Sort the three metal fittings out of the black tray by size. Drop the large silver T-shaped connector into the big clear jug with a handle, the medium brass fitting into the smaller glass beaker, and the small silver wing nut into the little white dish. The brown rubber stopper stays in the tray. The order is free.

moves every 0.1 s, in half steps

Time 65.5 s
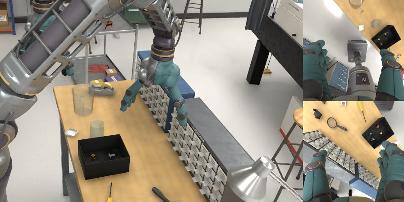C532 R523688535500600500409500541202t500381732i537616735m500616735r463616735e485544448 L403680597500600500592500460202t500620732i537383734m500383734r463383734e332535531

R496496499t500501500i500498500m500498500r500498500 L496496499
Rt500493495i500497500m500497500r500497500
Rt500513505i500485505m500485505r500485505
Rt500523509i500485505m500485505r500485505 L496498499
Rt500523508i500485504m500485504r500485504
Rt500523508i500484504m500484504r500484504
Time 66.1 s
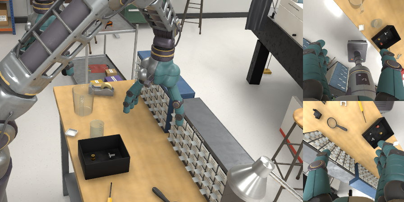C532 R523688535500600500409500541182t500393737i537603739m500603739r463603739e485544448 L403680597500600500591500460202t500620732i537383734m500383734r463383734e332535531

Rt500523506i500484503m500484503r500484503
Rt500524505i500484503m500484503r500484503
Rt500524504i500484502m500484502r500484502
Rt500522503i500484502m500484502r500484502
Rt500518501i500484501m500484501r500484501
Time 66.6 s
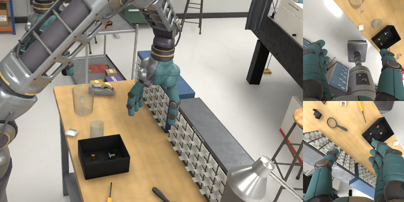C532 R523688535500600500409500541122t500427745i537578743m500578743r463578743e485544448 L403680597500600500592500460202t500620732i537383734m500383734r463383734e332535531

Rt500513500i500484501m500484501r500484501
Rt500509499i500484500m500484500r500484500
Rt500509499i500484500m500484500r500484500
Rt500510498i500484499m500484499r500484499
Rt500510498i500484499m500485499r500484499
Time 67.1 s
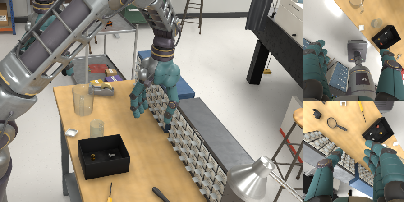C532 R523688535500600500409500541086t500442745i537556744m500556744r463556744e485544448 L403680597500600500592500460202t500620732i537383734m500383734r463383734e332535531

R495492496t500509497i500485498m500488498r500485498
Rt500509497i500485498m500491498r500485498
Rt500509497i500485497m500494498r500485497
Rt500510497i500485497m500495498r500485497
Rt500510496i500485496m500495498r500485496
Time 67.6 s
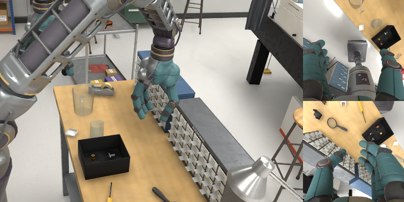C532 R523688535500600500409500541054t500457740i537531740m500540741r463531740e485543447 L403680597500600500592500460202t500620732i537383734m500383734r463383734e332535531

R496496499t500509496i500485496m500495498r500485496
R489500501498504499500t500509495i500485495m500495497r500485495 L482496498
R482508504496510501500t500509496i500486495m500496498r500486495 L459496497
R472518510493520502500t500508495i500486494m500496497r500486494 L430498496
R462526513491526503500i500488495m500496498r500486494 L409498495
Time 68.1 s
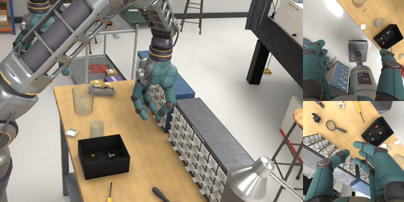C532 R521690536499600497412501548034t500471734i537509733m500533737r463509733e485545451 L395680596499600500591501459202t500620732i537383734m500383734r463383734e327533529

R455532517490530505500t500503498i500491495m500496497r500486493 L398496496
R455536517490534505500i500494496r500487493 L394496495
R455538517489536507500i500496497r500487493 L394498495
R455538517489534507500i500496496r500487492 L395498493
R455538517491534508500r500488492 L399496494
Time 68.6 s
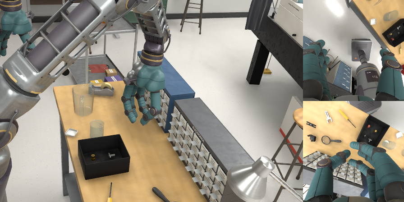C532 R509701541491599488431503573027t500474732i537499727m500529734r463489723e488551463 L369680595501600501591499459202t500620732i537383734m500383734r463383734e311529521

R455538517491534510500i500497496r500488491 L403496495
R455540515492534510500i500497496r500489492 L420496495
R456538517492534510500i500497496r500491492 L442498496
R457538515494534511500i500497496r500494494 L467498498
R458540513494534511500i500497496r500496495
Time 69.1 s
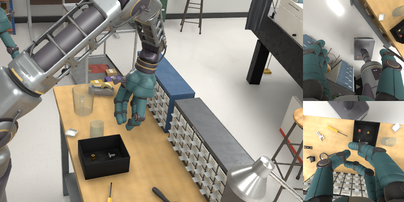C532 R497712545478596484458505590027t500474732i537494721m500529734r463474711e490560474 L350680594501600500591499460202t500620732i537383734m500383734r463383734e302527516

R458540513496534511500r500497495
R458538513498534514500r500498496
R456538511498534514500r500498496 L499496497
R456538511498536512500r500498496
R454538512500536513500r500498496
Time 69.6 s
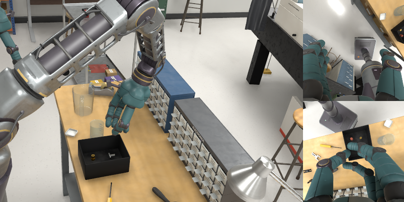C532 R486722549464593488485507599027t500474732i537492718m500529734r463471705e494568479 L350680594500600500592500460202t500620732i537383734m500383734r463383734e303527516

R456538513502534513500r500498496
R456538513501534515500r500498496
R456538513501536515500r500499496
R454540512504536514500r500499496
R456540511504536512500r500499496
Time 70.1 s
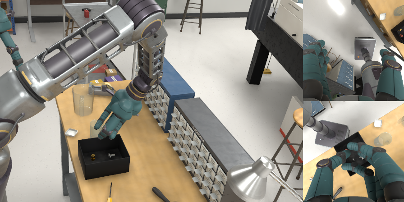C532 R473735554451587503520508598027t500474732i537492718m500529734r463468698e500576479 L350680594500600500592500460202t500620732i537383734m500383734r463383734e303527516

R459534510506532513500r500499496
R461530508506530513500r500499495
R471522505506522508500r500499495
R482512503504514506500r500499495 L499498497
R491504501503508503500r500499495
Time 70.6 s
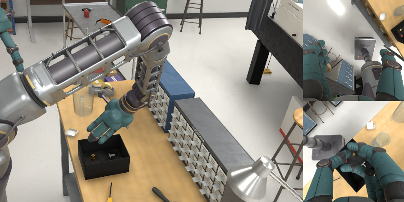C532 R464742557446582517541508591027t500474732i537492718m500529734r463466691e506582475 L350680594500600500592500460202t500620732i537383734m500383734r463383734e303527516

R494500498r500499495
R496498499r500499495
Rr500499495
Rr500499495
Rr500499495
Rr500499495
Rr500499495
Rr500500495 L499496497
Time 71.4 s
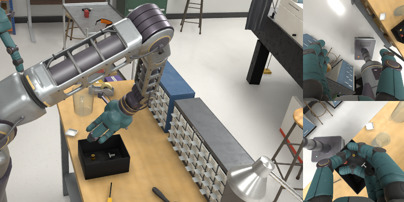C532 R463743558445582519542508590027t500474732i537492718m500529734r463464678e506583475 L350680594500600500592500460202t500620732i537383734m500383734r463383734e303527516

R501498498r500500495 L497494497
Rr500500495
Rr500500495 L497496497
Rr500500495
Rr500500495
Rr500500495
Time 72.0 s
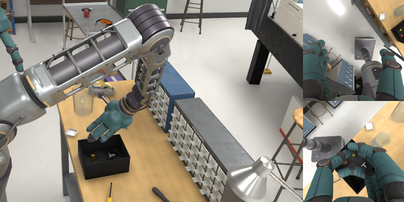C532 R464743558445582519542508590027t500474732i537492718m500529734r463464668e506583475 L350680594500600500592500460202t500620732i537383734m500383734r463383734e302527516

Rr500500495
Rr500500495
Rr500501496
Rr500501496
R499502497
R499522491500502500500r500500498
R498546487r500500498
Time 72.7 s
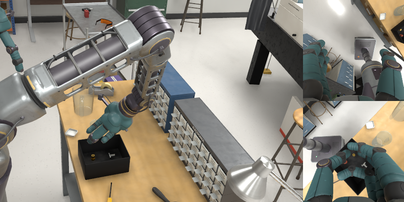C532 R464747557445582519543508590027t500474732i537492718m500529734r463465660e507584475 L350680594500600500592500460202t500620732i537383734m500383734r463383734e302527516

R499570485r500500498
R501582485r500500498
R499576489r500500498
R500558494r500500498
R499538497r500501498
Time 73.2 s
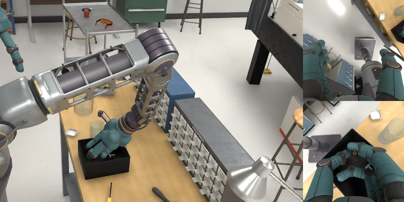C532 R464766554444581519542508590027t500474732i537492718m500529734r463465658e512600478 L350680594500600500592500460202t500620732i537383734m500383734r463383734e302527516

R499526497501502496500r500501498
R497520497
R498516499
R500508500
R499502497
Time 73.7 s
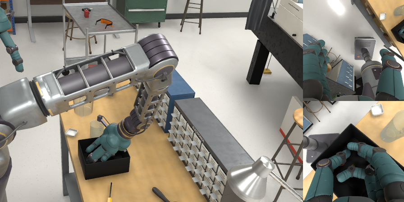C532 R464771554445582519543508590027t500474732i537492718m500529734r463466656e513605479 L350680594500600500592500460202t500620732i537383734m500383734r463383734e302527516

R499498497
hold
hold
R498472499
R499448497499502497500
R504444495494512492500
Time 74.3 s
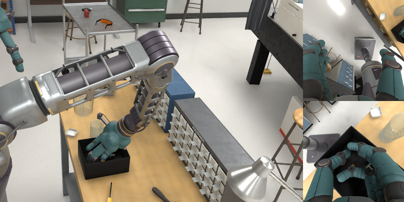C532 R464766554446582520544507590027t500474732i537492718m500529734r463466656e512600478 L350680594500600500592500460202t500620732i537383734m500383734r463383734e302527516

R508458490490520484500
R510472489488526479500
R510484489484526478500
R510492489482526479500
R512496489482526479500
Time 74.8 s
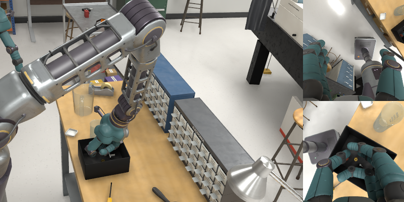C532 R467760552463591521562507578027t500474732i537492718m500529734r463466656e499581484 L350680594500600500592500460202t500620732i537383734m500383734r463383734e302527516

R515496488479528480500
R514496490479528480500
R513502492477526480500
R513508492477526482500
R513520494480522485500
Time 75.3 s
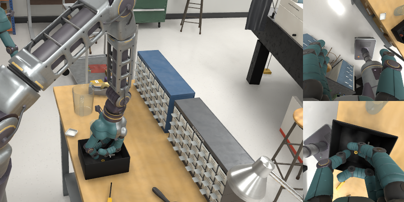C532 R472761549484598510583508555027t500474732i537492718m500529734r463466656e477571502 L350680594500600500592500460202t500620732i537383734m500383734r463383734e302527516

R510530495485514487500
R504532495
R499524497495502496500 L501496496
R501520498499500497500
R501516498
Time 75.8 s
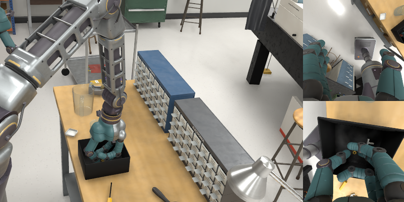C532 R474768548490599504587507549027t500474732i537492718m500529734r463466656e468576512 L350680594500600500592500460202t500620732i537383734m500383734r463383734e302527516

R499510497
R499504497
hold
hold
hold
Rt500507500m500497501
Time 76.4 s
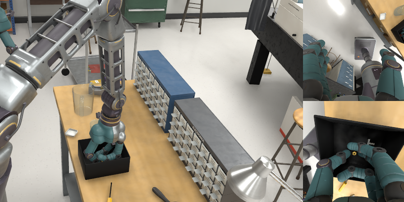C532 R474770548490599505587506549027t500474732i537492718m500529734r463466656e469578513 L350680594500600500592500460202t500620732i537383734m500383734r463383734e302527516

hold
Rt500507499
Rt500508498m500496500
Rt500509498m500496500
Rt500508498m500496500
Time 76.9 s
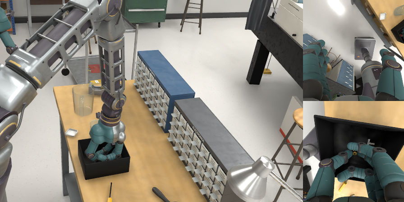C532 R474770548490599505587506549015t500482731i537492718m500525735r463466656e469578513 L350680594500600500592500460202t500620732i537383734m500383734r463383734e302527516

Rt500508498m500496500
Rt500509498m500495500
Rt500508498m500494499
Rt500509497m500493498
hold
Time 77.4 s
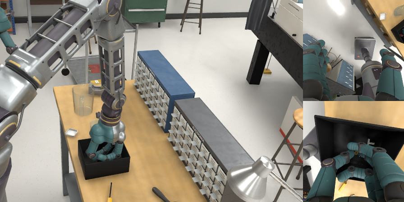C532 R474770548490599505587506549010t500490730i537492718m500527737r463466656e469577513 L350680594500600500592500460202t500620732i537383734m500383734r463383734e302527516

hold
R501486498
R501472498
R500452500
R497434501
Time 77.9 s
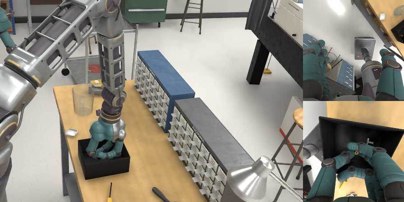C532 R474765548490599505587506549009t500491730i537492718m500528738r463466656e467573511 L350680594500600500592500460202t500620732i537383734m500383734r463383734e302527516

R497414509
R494404517
R493418521
R494442517
R496468511
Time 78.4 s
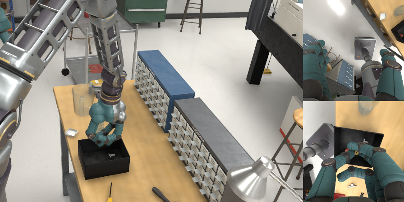C532 R472745552490599505587506549009t500491730i537492718m500528738r463466656e458558504 L350680594500600500592500460202t500620732i537383734m500383734r463383734e303527516

R500482506
hold
R501496498
hold
hold
hold
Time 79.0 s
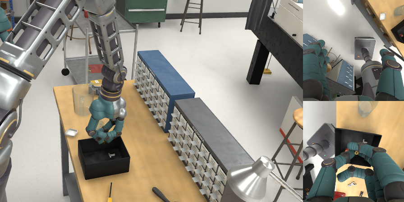C532 R472743553490599505587506549009t500491730i537492718m500528738r463466656e457557504 L350680594500600500592500460202t500620732i537383734m500383734r463383734e302527516

hold
R501498496
hold
hold
hold
R494494519500490500500
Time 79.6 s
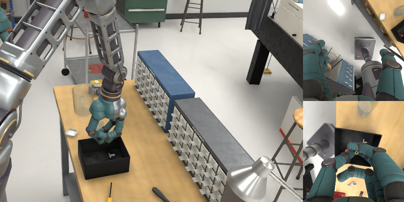C532 R473743553490599505587506549009t500491730i537492718m500528738r463466656e457557504 L350680594500600500592500460202t500620732i537383734m500383734r463383734e302527516

R486492542500480500500
R480492561500472500500
R477492570500468500500
R475492576500464500500
R473494575501464498500
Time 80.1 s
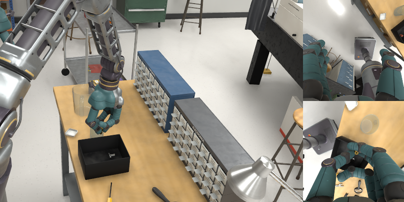C532 R467742571489599500569508572009t500491730i537492718m500528738r463466656e453563511 L350680594500600500592500460202t500620732i537383734m500383734r463383734e302527516

R474500573503466499500
R476504572503466499500
R480508567504468501500
R481512559504472501500
R486512544504478499500
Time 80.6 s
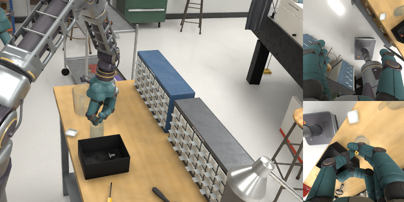C532 R461745589489599497545508589009t500491730i537492718m500528738r463466656e450573520 L350680594500600500592500460202t500620732i537383734m500383734r463383734e302527515

R489508534504484499500
R492506525504486499500
R493506521502488501500
R496504513
R498498506503498499500
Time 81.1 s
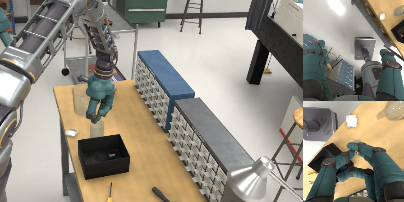C532 R459747595489599496536508593009t500491730i537492718m500528738r463466656e448579525 L350680594500600500592500460202t500620732i537383734m500383734r463383734e302527515

hold
hold
R501496496502500501500 L499496496
hold
Rt500496499m500504500
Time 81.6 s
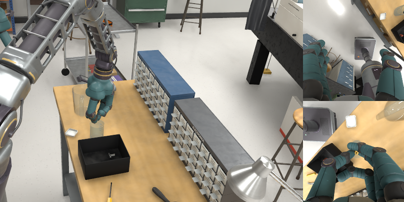C532 R459747596490599497535506593010t500491730i537492718m500528738r463466656e448578524 L350680594500600500592500460202t500620732i537383734m500383734r463383734e302527515

Rm500503499
Rt500496499m500503499
Rt500495499m500504500
R501498496t500493501m500503499
Rt500492502m500503499
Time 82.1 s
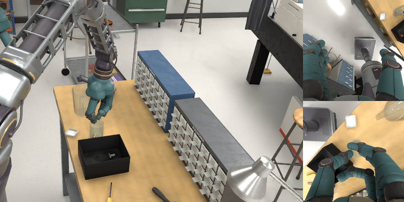C532 R459747596490599497535506593022t500484729i537492718m500533737r463466656e448578524 L350680594500600500592500460202t500620732i537383734m500383734r463383734e302527516

Rt500490503m500503499
R501496498t500491502m500503499
Rt500492502m500503499
Rm500503499
hold
Rt500498500
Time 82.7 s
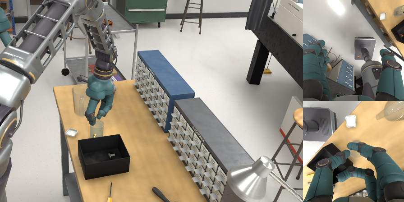C532 R459747596490599497535506593038t500472732i537492718m500538735r463466656e448578524 L350680594500600500592500460202t500620732i537383734m500383734r463383734e302527516

hold
Rt500495499m500497501r500501504
Rt500495499m500493498
Rt500494500m500493498
Rt500493500m500493498r500500503
Rt500492501m500494499
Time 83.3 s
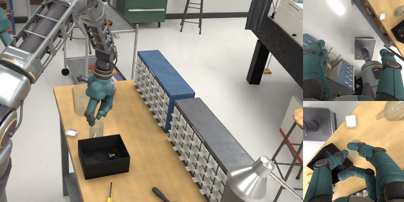C532 R459747596490599497535506593037t500466731i537492718m500532733r463466660e448578524 L350680594500600500592500460202t500620732i537383734m500383734r463383734e302527516

Rt500492500m500495499r500500502
Rt500492500m500495499r500500502
Rt500492500m500495499r500500502
Rt500492500m500495499r500500502
Rt500494500m500495499r500500502
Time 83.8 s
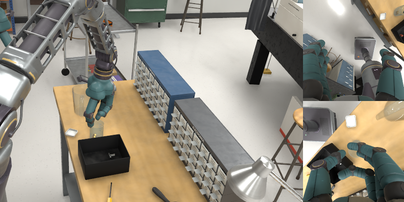C532 R459747596490599497535506593041t500455732i537492718m500524732r463466663e448578524 L350680594500600500592500460202t500620732i537383734m500383734r463383734e302527516

Rt500496500m500495499
Rm500495499
Rm500495499
R501496496500498500500m500490498
R504492489498488499500m500490498
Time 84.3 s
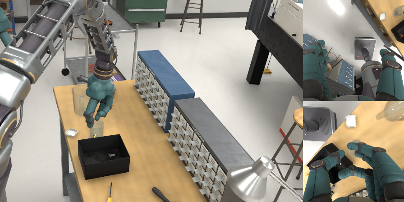C532 R459747595490599497534507594035t500451732i537492718m500514730r463466664e448578524 L350680594500600500592500460202t500620732i537383734m500383734r463383734e302527516

R509488480496478499500m500490498
R512486470494468498500m500490497
R513486466492464497500m500492497
R513486466492462497500m500494498
R511488466492462497500
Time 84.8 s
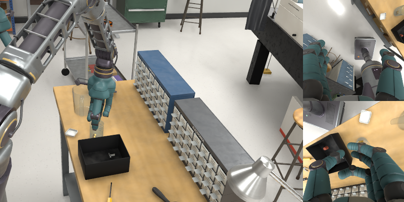C532 R462744588494599489503511599023t500451732i537492718m500502727r463466664e450577523 L350680594500600500592500460202t500620732i537383734m500383734r463383734e302527516

R513490466493462496500
R513490466493464496500
R513490466494464494500
R512492464494462494500
R512492464494462494500
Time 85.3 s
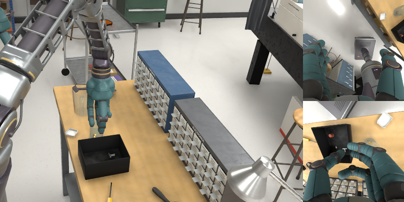C532 R466742580503599484473516595022t500451732i537492718m500501727r463466664e448573521 L350680594500600500592500460202t500620732i537383734m500383734r463383734e302527516

R513494462494464494500
R514496463496464492500
R514496463496462492500
R513494462496462492500
R513496462496464492500
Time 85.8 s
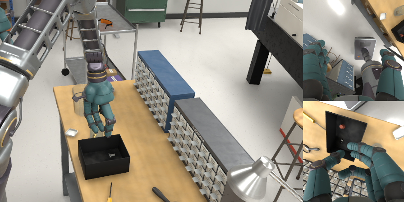C532 R470742571514598484443522579022t500451732i537492718m500501727r463466664e445568518 L350680594500600500592500460202t500620732i537383734m500383734r463383734e302527516

R512500464496464492500
R512500464497462491500
R511502466499462491500
R509502467501464492500
R511506468499464491500
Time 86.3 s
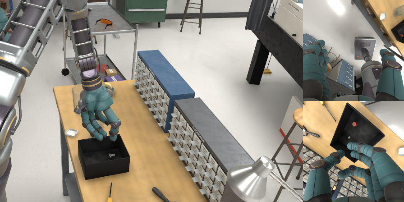C532 R473743562526596490421527555022t500451732i537492718m500501727r463466664e439563517 L350680594500600500592500460202t500620732i537383734m500383734r463383734e302527516

R507510473499464491500
R504512480500470494500
R502510486499480496500
R503504492501488496500
R501500496
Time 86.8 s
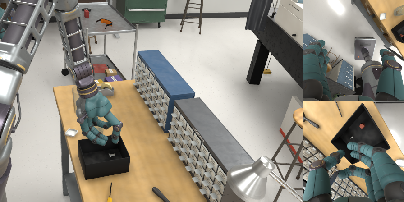C532 R474746559532595498411531534022t500451732i537492718m500501727r463466664e431562518 L350680594500600500592500460202t500620732i537383734m500383734r463383734e302527516

R501498498
R501498496498500499500
R501498496
hold
R501502496
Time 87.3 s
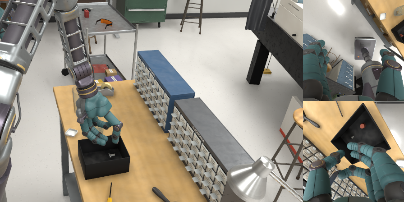C532 R475746558533594497411532533022t500451732i537492718m500501727r463466664e430562519 L350680594500600500592500460202t500620732i537383734m500383734r463383734e302527516

R509518486502502501500
R518540477
R527566469502502501500
R527580469501504498500
R518578477
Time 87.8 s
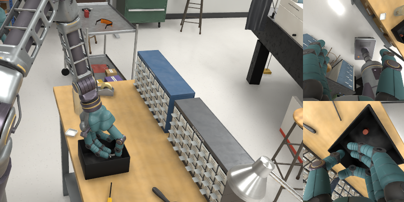C532 R479760553532595496412532536022t500451732i537492718m500501727r463466664e428572526 L350680594500600500592500460202t500620732i537383734m500383734r463383734e302527516

R508564488
R503544492502500501500
R500530494
R501522498
R501518498
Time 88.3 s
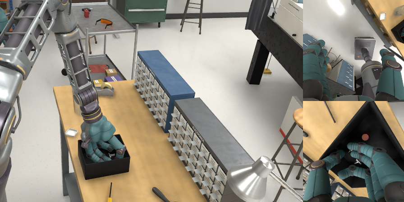C532 R481773552532595496412532536022t500451732i537492718m500501727r463466664e425584533 L350680594500600500592500460202t500620732i537383734m500383734r463383734e302527516

R501510498
R501504498
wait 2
Rm500502501
hold
Rt500502501
Rt500501501
Rm500502501
Rt500501501
hold
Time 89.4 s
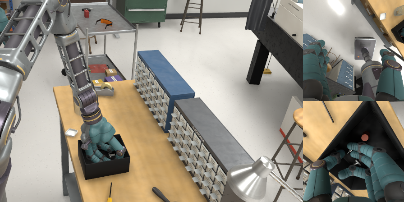C532 R480774552532595496412531536020t500453733i537492718m500501726r463466664e424586534 L350680594500600500592500460202t500620732i537383734m500383734r463383734e302527516

Rt500501501
Rt500501501
Rt500502501
hold
Rt500503500
Rt500503500
Rt500503500
Rt500503500
Rt500503500
Rt500503500
Rt500503500
Rt500503500
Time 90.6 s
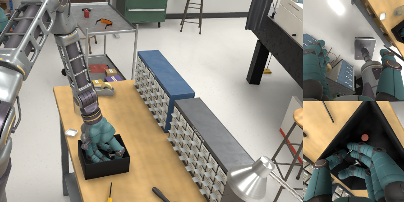C532 R480774552532595496412531536013t500460734i537492718m500501726r463466664e424586534 L350680594500600500592500460202t500620732i537383734m500383734r463383734e302527516

Rt500503500
Rt500503500
Rt500503500
Rt500504500
hold
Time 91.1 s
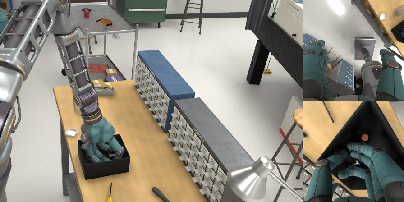C532 R480774552532595496412531536009t500464734i537492718m500501726r463466664e424586534 L350680594500600500592500460202t500620732i537383734m500383734r463383734e302527516

Rt500504500
Rt500504500
Rt500504499
Rt500504499
Rt500505499
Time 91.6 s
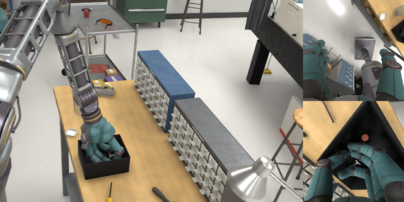C532 R481774552533594496412532536005t500468733i537492718m500501727r463466664e424586534 L350680594500600500592500460202t500620732i537383734m500383734r463383734e302527516

hold
Rm500501501
Rt500503500
Rm500499500
hold
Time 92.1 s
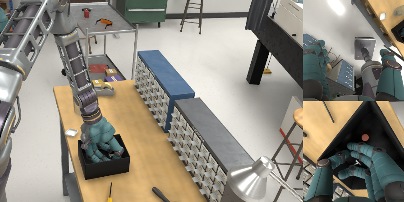C532 R481774552533594496412532536003t500471733i537492718m500502727r463466664e424586534 L350680594500600500592500460202t500620732i537383734m500383734r463383734e302527516

Rt500503500
Rt500504500
hold
Rt500505499
hold
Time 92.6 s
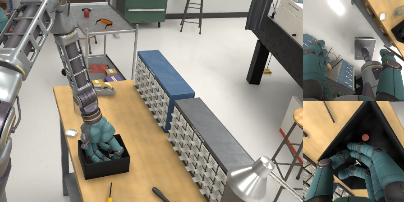C532 R481774552533594496413532536001t500472734i537492718m500501727r463466664e423586534 L350680594500600500592500460202t500620732i537383734m500383734r463383734e302527516

hold
Rt500504499
hold
Rm500501500
R499494497
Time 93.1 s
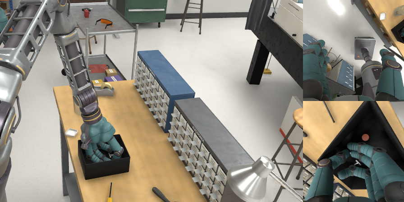C532 R481773552533594496413532536000t500473734i537492718m500501727r463466664e423586534 L350680594500600500592500460202t500620732i537383734m500383734r463383734e302527516

R499482497
R501462498
R501442498t500502499m500499499
R495422503t500503499m500497498
R489406507500500500500
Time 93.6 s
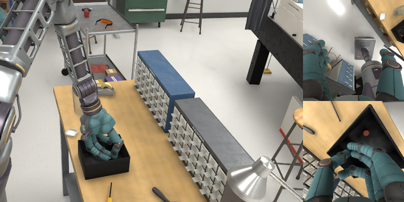C532 R480760553533594497412531536000t500475733i537492718m500502727r463466664e426575528 L350680594500600500592500460202t500620732i537383734m500383734r463383734e302527516

R485410512t500503499m500497499e524432451
R485432512m500498500
R489460509t500504499
R496478505
R500490500
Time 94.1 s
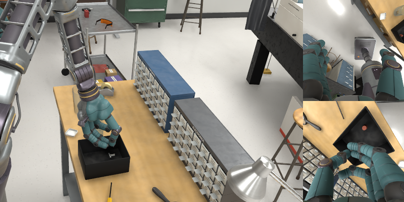C532 R477747555533594497412532536000t500476733i537492718m500502727r463466664e429562519 L350680594500600500592500460202t500620732i537383734m500383734r463383734e302527516

hold
hold
R497496501m500499499
R480492515500496500500m500498498
R460486533502490501500m500497498
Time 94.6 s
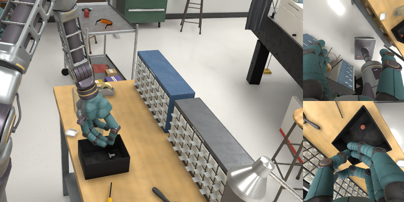C532 R474746558532595498412531535000t500476733i537492718m500503727r463466664e429562519 L350680594500600500592500460202t500620732i537383734m500383734r463383734e302527516

R439482550503484499500m500495497
R430480559503482499500m500494497
R422482563503482499500m500493497
R424486564503482499500m500492497
R424492564504482499500
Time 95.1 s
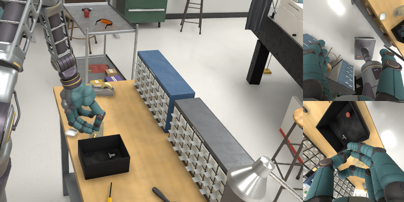C532 R457743573533594504408532522000t500476733i537492718m500502727r463466664e419561520 L350680594500600500592500460202t500620732i537383734m500383734r463383734e302527516

R429500563504482499500
R427518560506480502500
R433536556506480502500
R436552553506480502500
R441560550506480502500
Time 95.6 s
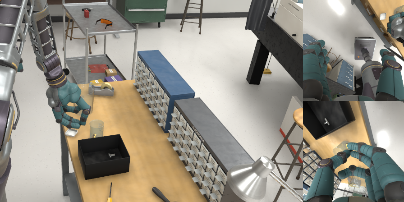C532 R436751591532594512405532505000t500476733i537492718m500501727r463466664e408570526 L350680594500600500592500460202t500620732i537383734m500383734r463383734e302527516

R448564542506480502500
R454564537506480502500
R463554528506484502500
R474542521506488502500
R482530515506490502500
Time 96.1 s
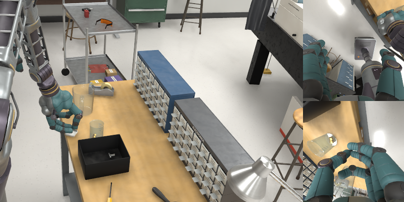C532 R426765600530594518405532493000t500476733i537492718m500501727r463466664e398584534 L350680594500600500592500460202t500620732i537383734m500383734r463383734e302527515

R486524510506492502500
R492514506
R495506503502498501500
R500498500
hold
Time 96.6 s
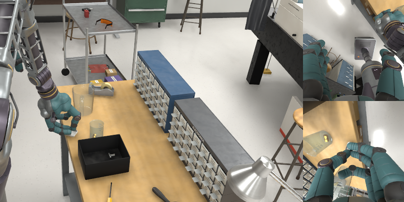C532 R424770602529593521406531490000t500476733i537492718m500501727r463466664e394588535 L350680594500600500592500460202t500620732i537383734m500383734r463383734e302527516

hold
hold
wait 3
R503496497
hold
hold
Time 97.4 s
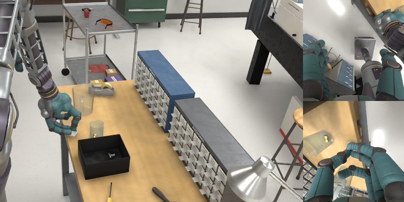C532 R424770602529593521405531490000t500476733i537492718m500501727r463466664e394588535 L350680594500600500592500460202t500620732i537383734m500383734r463383734e302527516

hold
Rt500489499m500501500
Rt500492497
Rt500492497m500502500
Rt500490498m500501500
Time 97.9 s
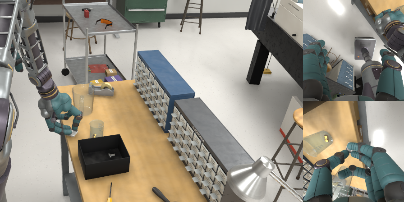C532 R424770602529593521405531490005t500468731i537492718m500501727r463466664e394588535 L350680594500600500592500460202t500620732i537383734m500383734r463383734e302527516

Rt500484500
Rt500482501
Rt500486501m500499500
hold
hold
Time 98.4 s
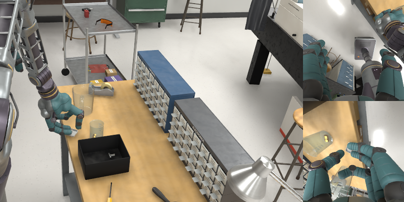C532 R424770602529593521405531490024t500449731i537492718m500501727r463466664e394588535 L350680594500600500592500460202t500620732i537383734m500383734r463383734e302527516

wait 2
Rt500484500i500494494m500493495r500504508
hold
Rr500503508
Ri500497496m500496495r500501505
Rm500496496r500500505
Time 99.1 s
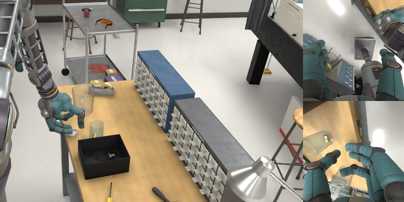C532 R424770602529593521405531490032t500434731i537486712m500494721r463469673e394588535 L350680594500600500592500460202t500620732i537383734m500383734r463383734e302527516

Rr500500505
Rr500500505
Rm500499499r500501505
Rr500501505
Rr500501505
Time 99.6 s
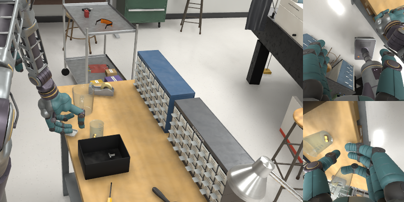C532 R424770602529593521405531490030t500433731i537485710m500491718r463470682e394588535 L350680594500600500592500460202t500620732i537383734m500383734r463383734e302527516

Rr500501504
Rr500500503
R501492496
R501468496498498499500
R504438493496494499500
R514414482494492498500
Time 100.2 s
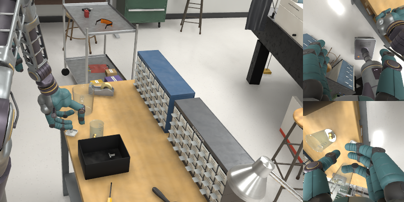C532 R425761602529594521406532487030t500433731i537485710m500491718r463470685e397583533 L350680594500600500592500460202t500620732i537383734m500383734r463383734e302527516

R528410467492490497500
R547432446491490497500
R564460428491490497500
R573478419491492497500
R571482418493492496500
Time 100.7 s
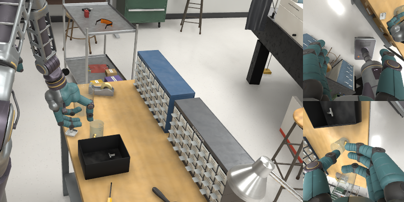C532 R437749588529594518408533477030t500433731i537485710m500491718r463470685e408566524 L350680594500600500592500460202t500620732i537383734m500383734r463383734e302527516

R572480416493492496500
R570478416491492495500
R572474416492492493500e511476480
R571476420492494493500e501480484
R558478433493494496500
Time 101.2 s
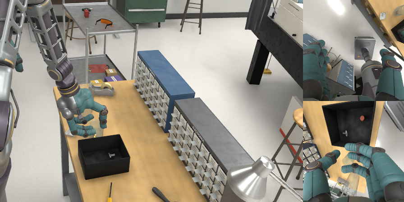C532 R457742565531594515412534467030t500433731i537485710m500491718r463470685e406558517 L350680594500600500592500460202t500620732i537383734m500383734r463383734e302528516

R545484447493496496500
R528490465
R514496482
R505498491
R502498494499500497500
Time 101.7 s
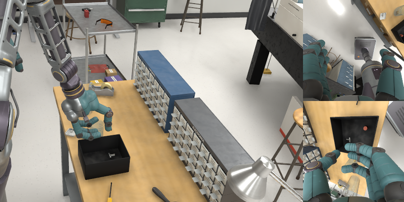C532 R462741559532594514413535465030t500433731i537485710m500491718r463470685e407556516 L350680594500600500592500460202t500620732i537383734m500383734r463383734e302527516

hold
hold
hold
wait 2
R499500497
hold
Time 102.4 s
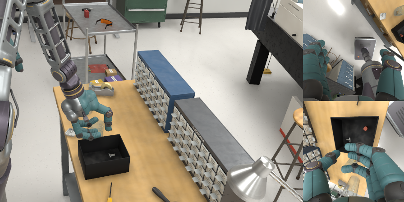C532 R462741559532594513413535465030t500433731i537485710m500491718r463470685e406556516 L350680594500600500592500460202t500620732i537383734m500383734r463383734e302527516

R501498496
hold
hold
R515520499
R529546501
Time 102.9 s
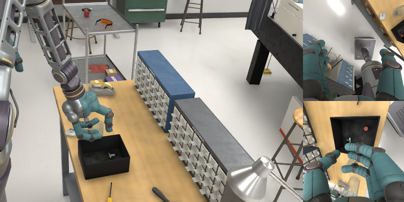C532 R463744559532594513413535465030t500433731i537485710m500491718r463470685e405558517 L349679594500600500592500460202t500620732i537383734m500383734r463383734e302527516

R541566503
R547572505500498500500e434610567
R545580504e434624567
R539586502503498499500e440632562
R527578502e448620548
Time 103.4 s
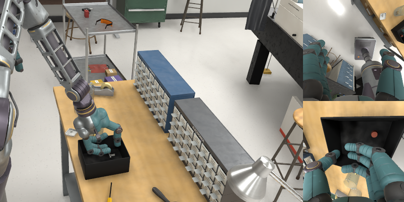C532 R474766561531594512413534464030t500433731i537485710m500491718r463470685e395584533 L350680594500600500592500460202t500620732i537383734m500383734r463383734e302527516

R515560501e456596532
R504538499
R503522499t500499501
R501516498
R501516496
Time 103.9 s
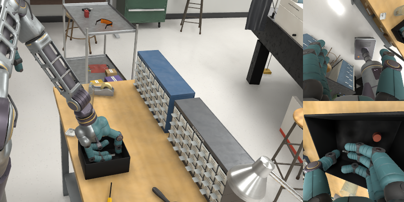C532 R475775562532594514414535464030t500433732i537485710m500491718r463470685e388599538 L349680594500600500592500460202t500620732i537383734m500383734r463383734e302527515

R501512496
R497506495499500504500t500501500
R494502494498500506500
R496498494498500506500t500500499
hold
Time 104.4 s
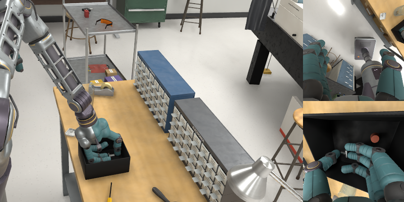C532 R474776561530595512413532464029t500433732i537485710m500491717r463470685e392598538 L350680594500600500592500460202t500620732i537383734m500383734r463383734e302527516

R499498497t500499500
R497500497499500502500
R499498497
hold
hold
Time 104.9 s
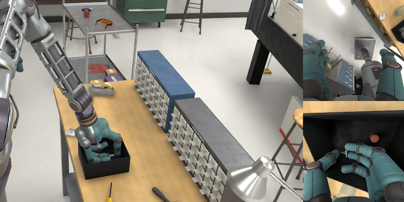C532 R473777561529595512412531463031t500432732i537485710m500491717r463470685e395597538 L350680594500600500592500460202t500620732i537383734m500383734r463383734e302527516

Rt500505500
hold
Rt500505500
Rt500505500
Rt500505500
Rt500505500
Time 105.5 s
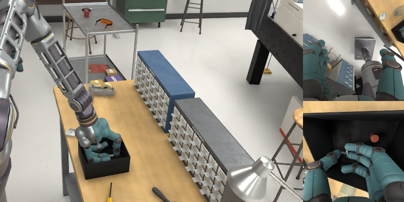C532 R473776561529595512412531463025t500438732i537485710m500491718r463470685e395597538 L350680594500600500592500460202t500620732i537383734m500383734r463383734e302527516

Rt500505500
hold
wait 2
R501494496m500499499
R501488496m500498499
R501478496
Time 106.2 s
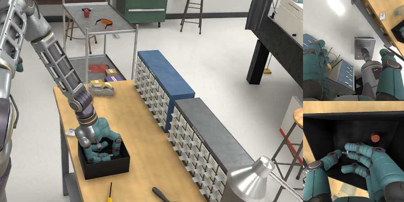C532 R473776561529595512412531463024t500440732i537485710m500492718r463470685e395596538 L350680594500600500592500460202t500620732i537383734m500383734r463383734e302527516

R501468496
R501448496
R501432496
R501428496e569412464
R502434494e590412458
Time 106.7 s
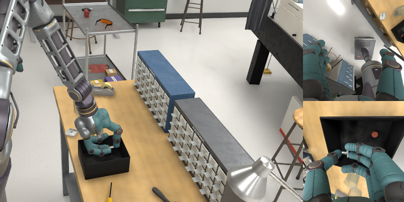C532 R473762561529595512412532463024t500440732i537485710m500492718r463470685e401580532 L350680594500600500592500460202t500620732i537383734m500383734r463383734e302527516

R501440496e622412450
R503448497e633422447
R503458492499500502500e619442453
R500474494
R502486494
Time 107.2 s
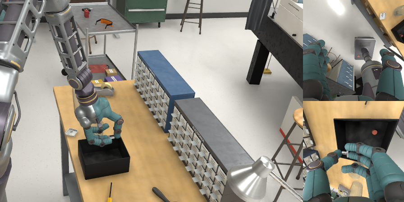C532 R473750561529595512413532463024t500440732i537485710m500492718r463470685e421563521 L350680594500600500592500460202t500620732i537383734m500383734r463383734e302527516

hold
hold
hold
hold
R488492517
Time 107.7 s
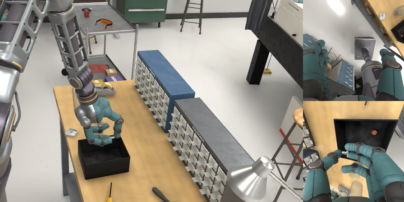C532 R473749561529595512412531463024t500440732i537485710m500492718r463470685e424562520 L350680594500600500591500460202t500620732i537383734m500383734r463383734e302527516

R476486541
R466478565
R459476575
R453472586
R452472587501500503500
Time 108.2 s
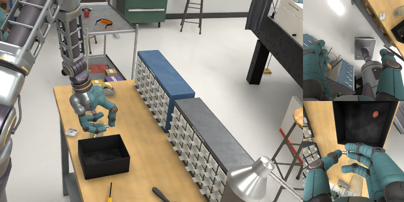C532 R465745576529595512413532463024t500440732i537485710m500492718r463470685e436562518 L350680594500600500592500460202t500620732i537383734m500383734r463383734e302527516

R452472587
R452474587
R454476588
R452476587
R452478587
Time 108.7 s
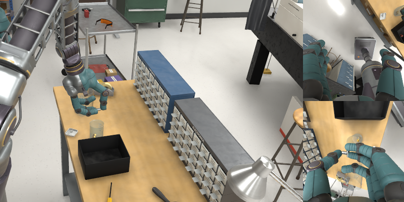C532 R451738602529595511412531463024t500440732i537485710m500492718r463470685e437569522 L350680594500600500592500460202t500620732i537383734m500383734r463383734e302527515

R452480589
R454482590
R454484590
R454488588
R454492588
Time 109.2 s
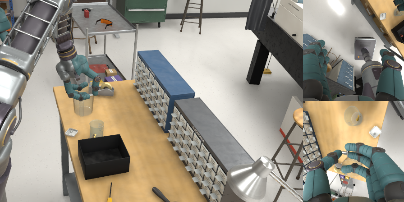C532 R440735624528595510412530463024t500440732i537485710m500492718r463470685e431582531 L350680594500600500592500460202t500620732i537383734m500383734r463383734e302527515

R455496586
R457500580
R464504564
R476508549
R485512533
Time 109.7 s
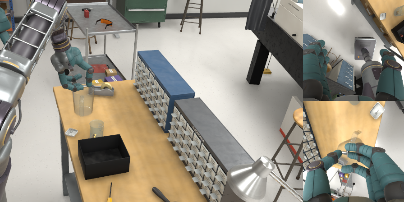C532 R428735645528595510412530463024t500440732i537485710m500492718r463470685e422600540 L349680594500600500592500460202t500620732i537383734m500383734r463383734e302527515

R491514522
R494510511
R499504504
R500498500
hold
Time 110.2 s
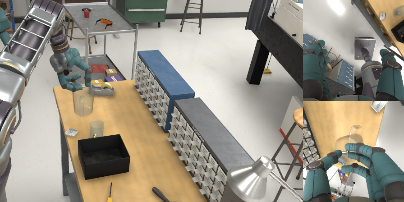C532 R426738650529595512412531463024t500440732i537485710m500492718r463470685e420605541 L350680594500600500592500460202t500620732i537383734m500383734r463383734e302527515

hold
hold
hold
hold
R503494497
hold
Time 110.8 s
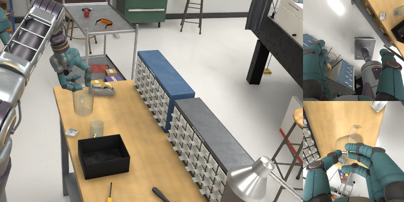C532 R426738650529595512412531463024t500440732i537485710m500492718r463470685e420605541 L350680594500600500592500460202t500620732i537383734m500383734r463383734e302527515

hold
hold
Rt500495500m500499500
Rm500499500
Rm500500499
Rt500495500m500501500
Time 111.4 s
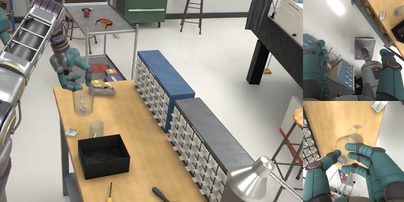C532 R426738650529595512412531463027t500436732i537485710m500492718r463470685e420605541 L350680594500600500592500460202t500620732i537383734m500383734r463383734e302527515

Rt500495500
Rt500495500
Rt500495500
Rt500495500
Rt500495500
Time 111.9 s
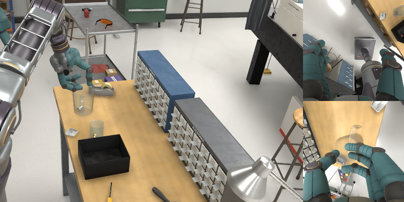C532 R426738650529595512412531463035t500430732i537485710m500492718r463470685e420605541 L350680594500600500592500460202t500620732i537383734m500383734r463383734e302527515

Rt500495500
Rt500495500
Rt500495500
R502490494t500521499i500535518m500534513r500533531
R503468492t500517499i500561522m500562516r500583549
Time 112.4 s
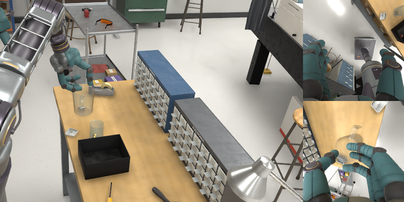C532 R426737650529595512412531463046t500432732i537499719m500507725r463483701e420604541 L350680594500600500592500460202t500620732i537383734m500383734r463383734e302527515

R504440489499500502500t500510500i500565519m500557515r500576543
R509418473499500504500t500493500i500547510m500548505r500559518
R517410455498500506500t500485500i500534504m500530501r500534505
R525416437495500509500t500482500i500529502m500525500r500531502
R529430423492502510500t500481500i500526501m500521500r500529502
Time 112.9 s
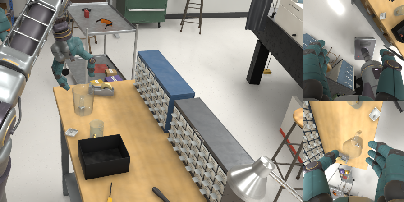C532 R430718640524596512411527463119t500425732i537570735m500573735r463569735e427585533 L349680594500600500592500460202t500620732i537383734m500383734r463383734e302527516

R535446413492502512500t500480500i500523500m500519500r500524500
R536454409491500514500t500481499i500520499m500519499r500521499
R539458408489500513500t500482499i500519499m500519499r500519499
R535462413489502513500t500483500i500518499m500517499r500518499
R527470431491502510500t500479500i500518500m500513500r500518500
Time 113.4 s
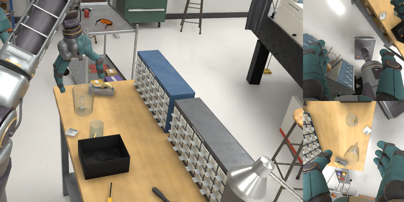C532 R438708620515599509409517462169t500401732i537599735m500599734r463599735e444566517 L350680594500600499592500460202t500620732i537383734m500383734r463383734e302527516

R518480451493502508500t500479500i500516500m500518500r500516500
R509488473t500487500i500512500r500512500
R507494485m500508500
R503496492496500501500t500497500m500502500
hold
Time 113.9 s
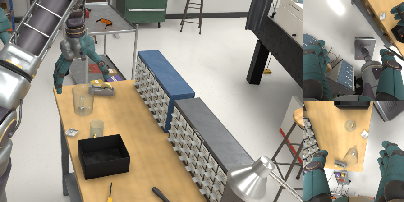C532 R440706613511599506409512461202t500382732i537617734m500617734r463617734e449562513 L350680594500600500591500460202t500620732i537383734m500383734r463383734e302527516

hold
hold
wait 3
R499498497
hold
hold
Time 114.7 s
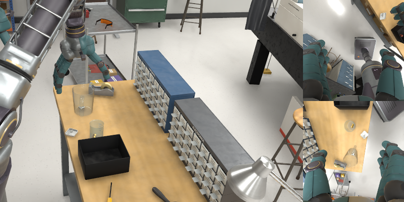C532 R440706613511599505409512461202t500380732i537617734m500617734r463617734e449563513 L350680594500600500592500460202t500620732i537383734m500383734r463383734e302527516

hold
R501496496
hold
hold
hold
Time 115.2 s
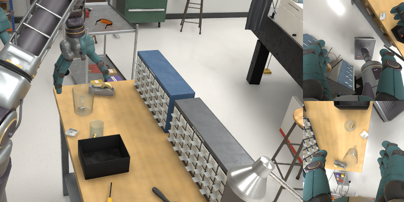C532 R440706613511599505409512461202t500380732i537617734m500617734r463617734e449563513 L350680594500600500592500460202t500620732i537383734m500383734r463383734e302527516

hold
hold
hold
hold
hold
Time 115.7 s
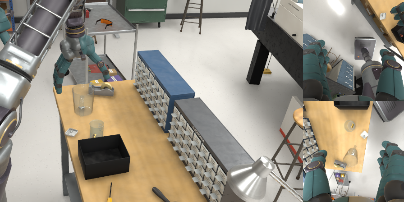C532 R440706613511599505409512461202t500380732i537617734m500617734r463617734e449563513 L350680594500600500592500460202t500620732i537383734m500383734r463383734e302527516

done
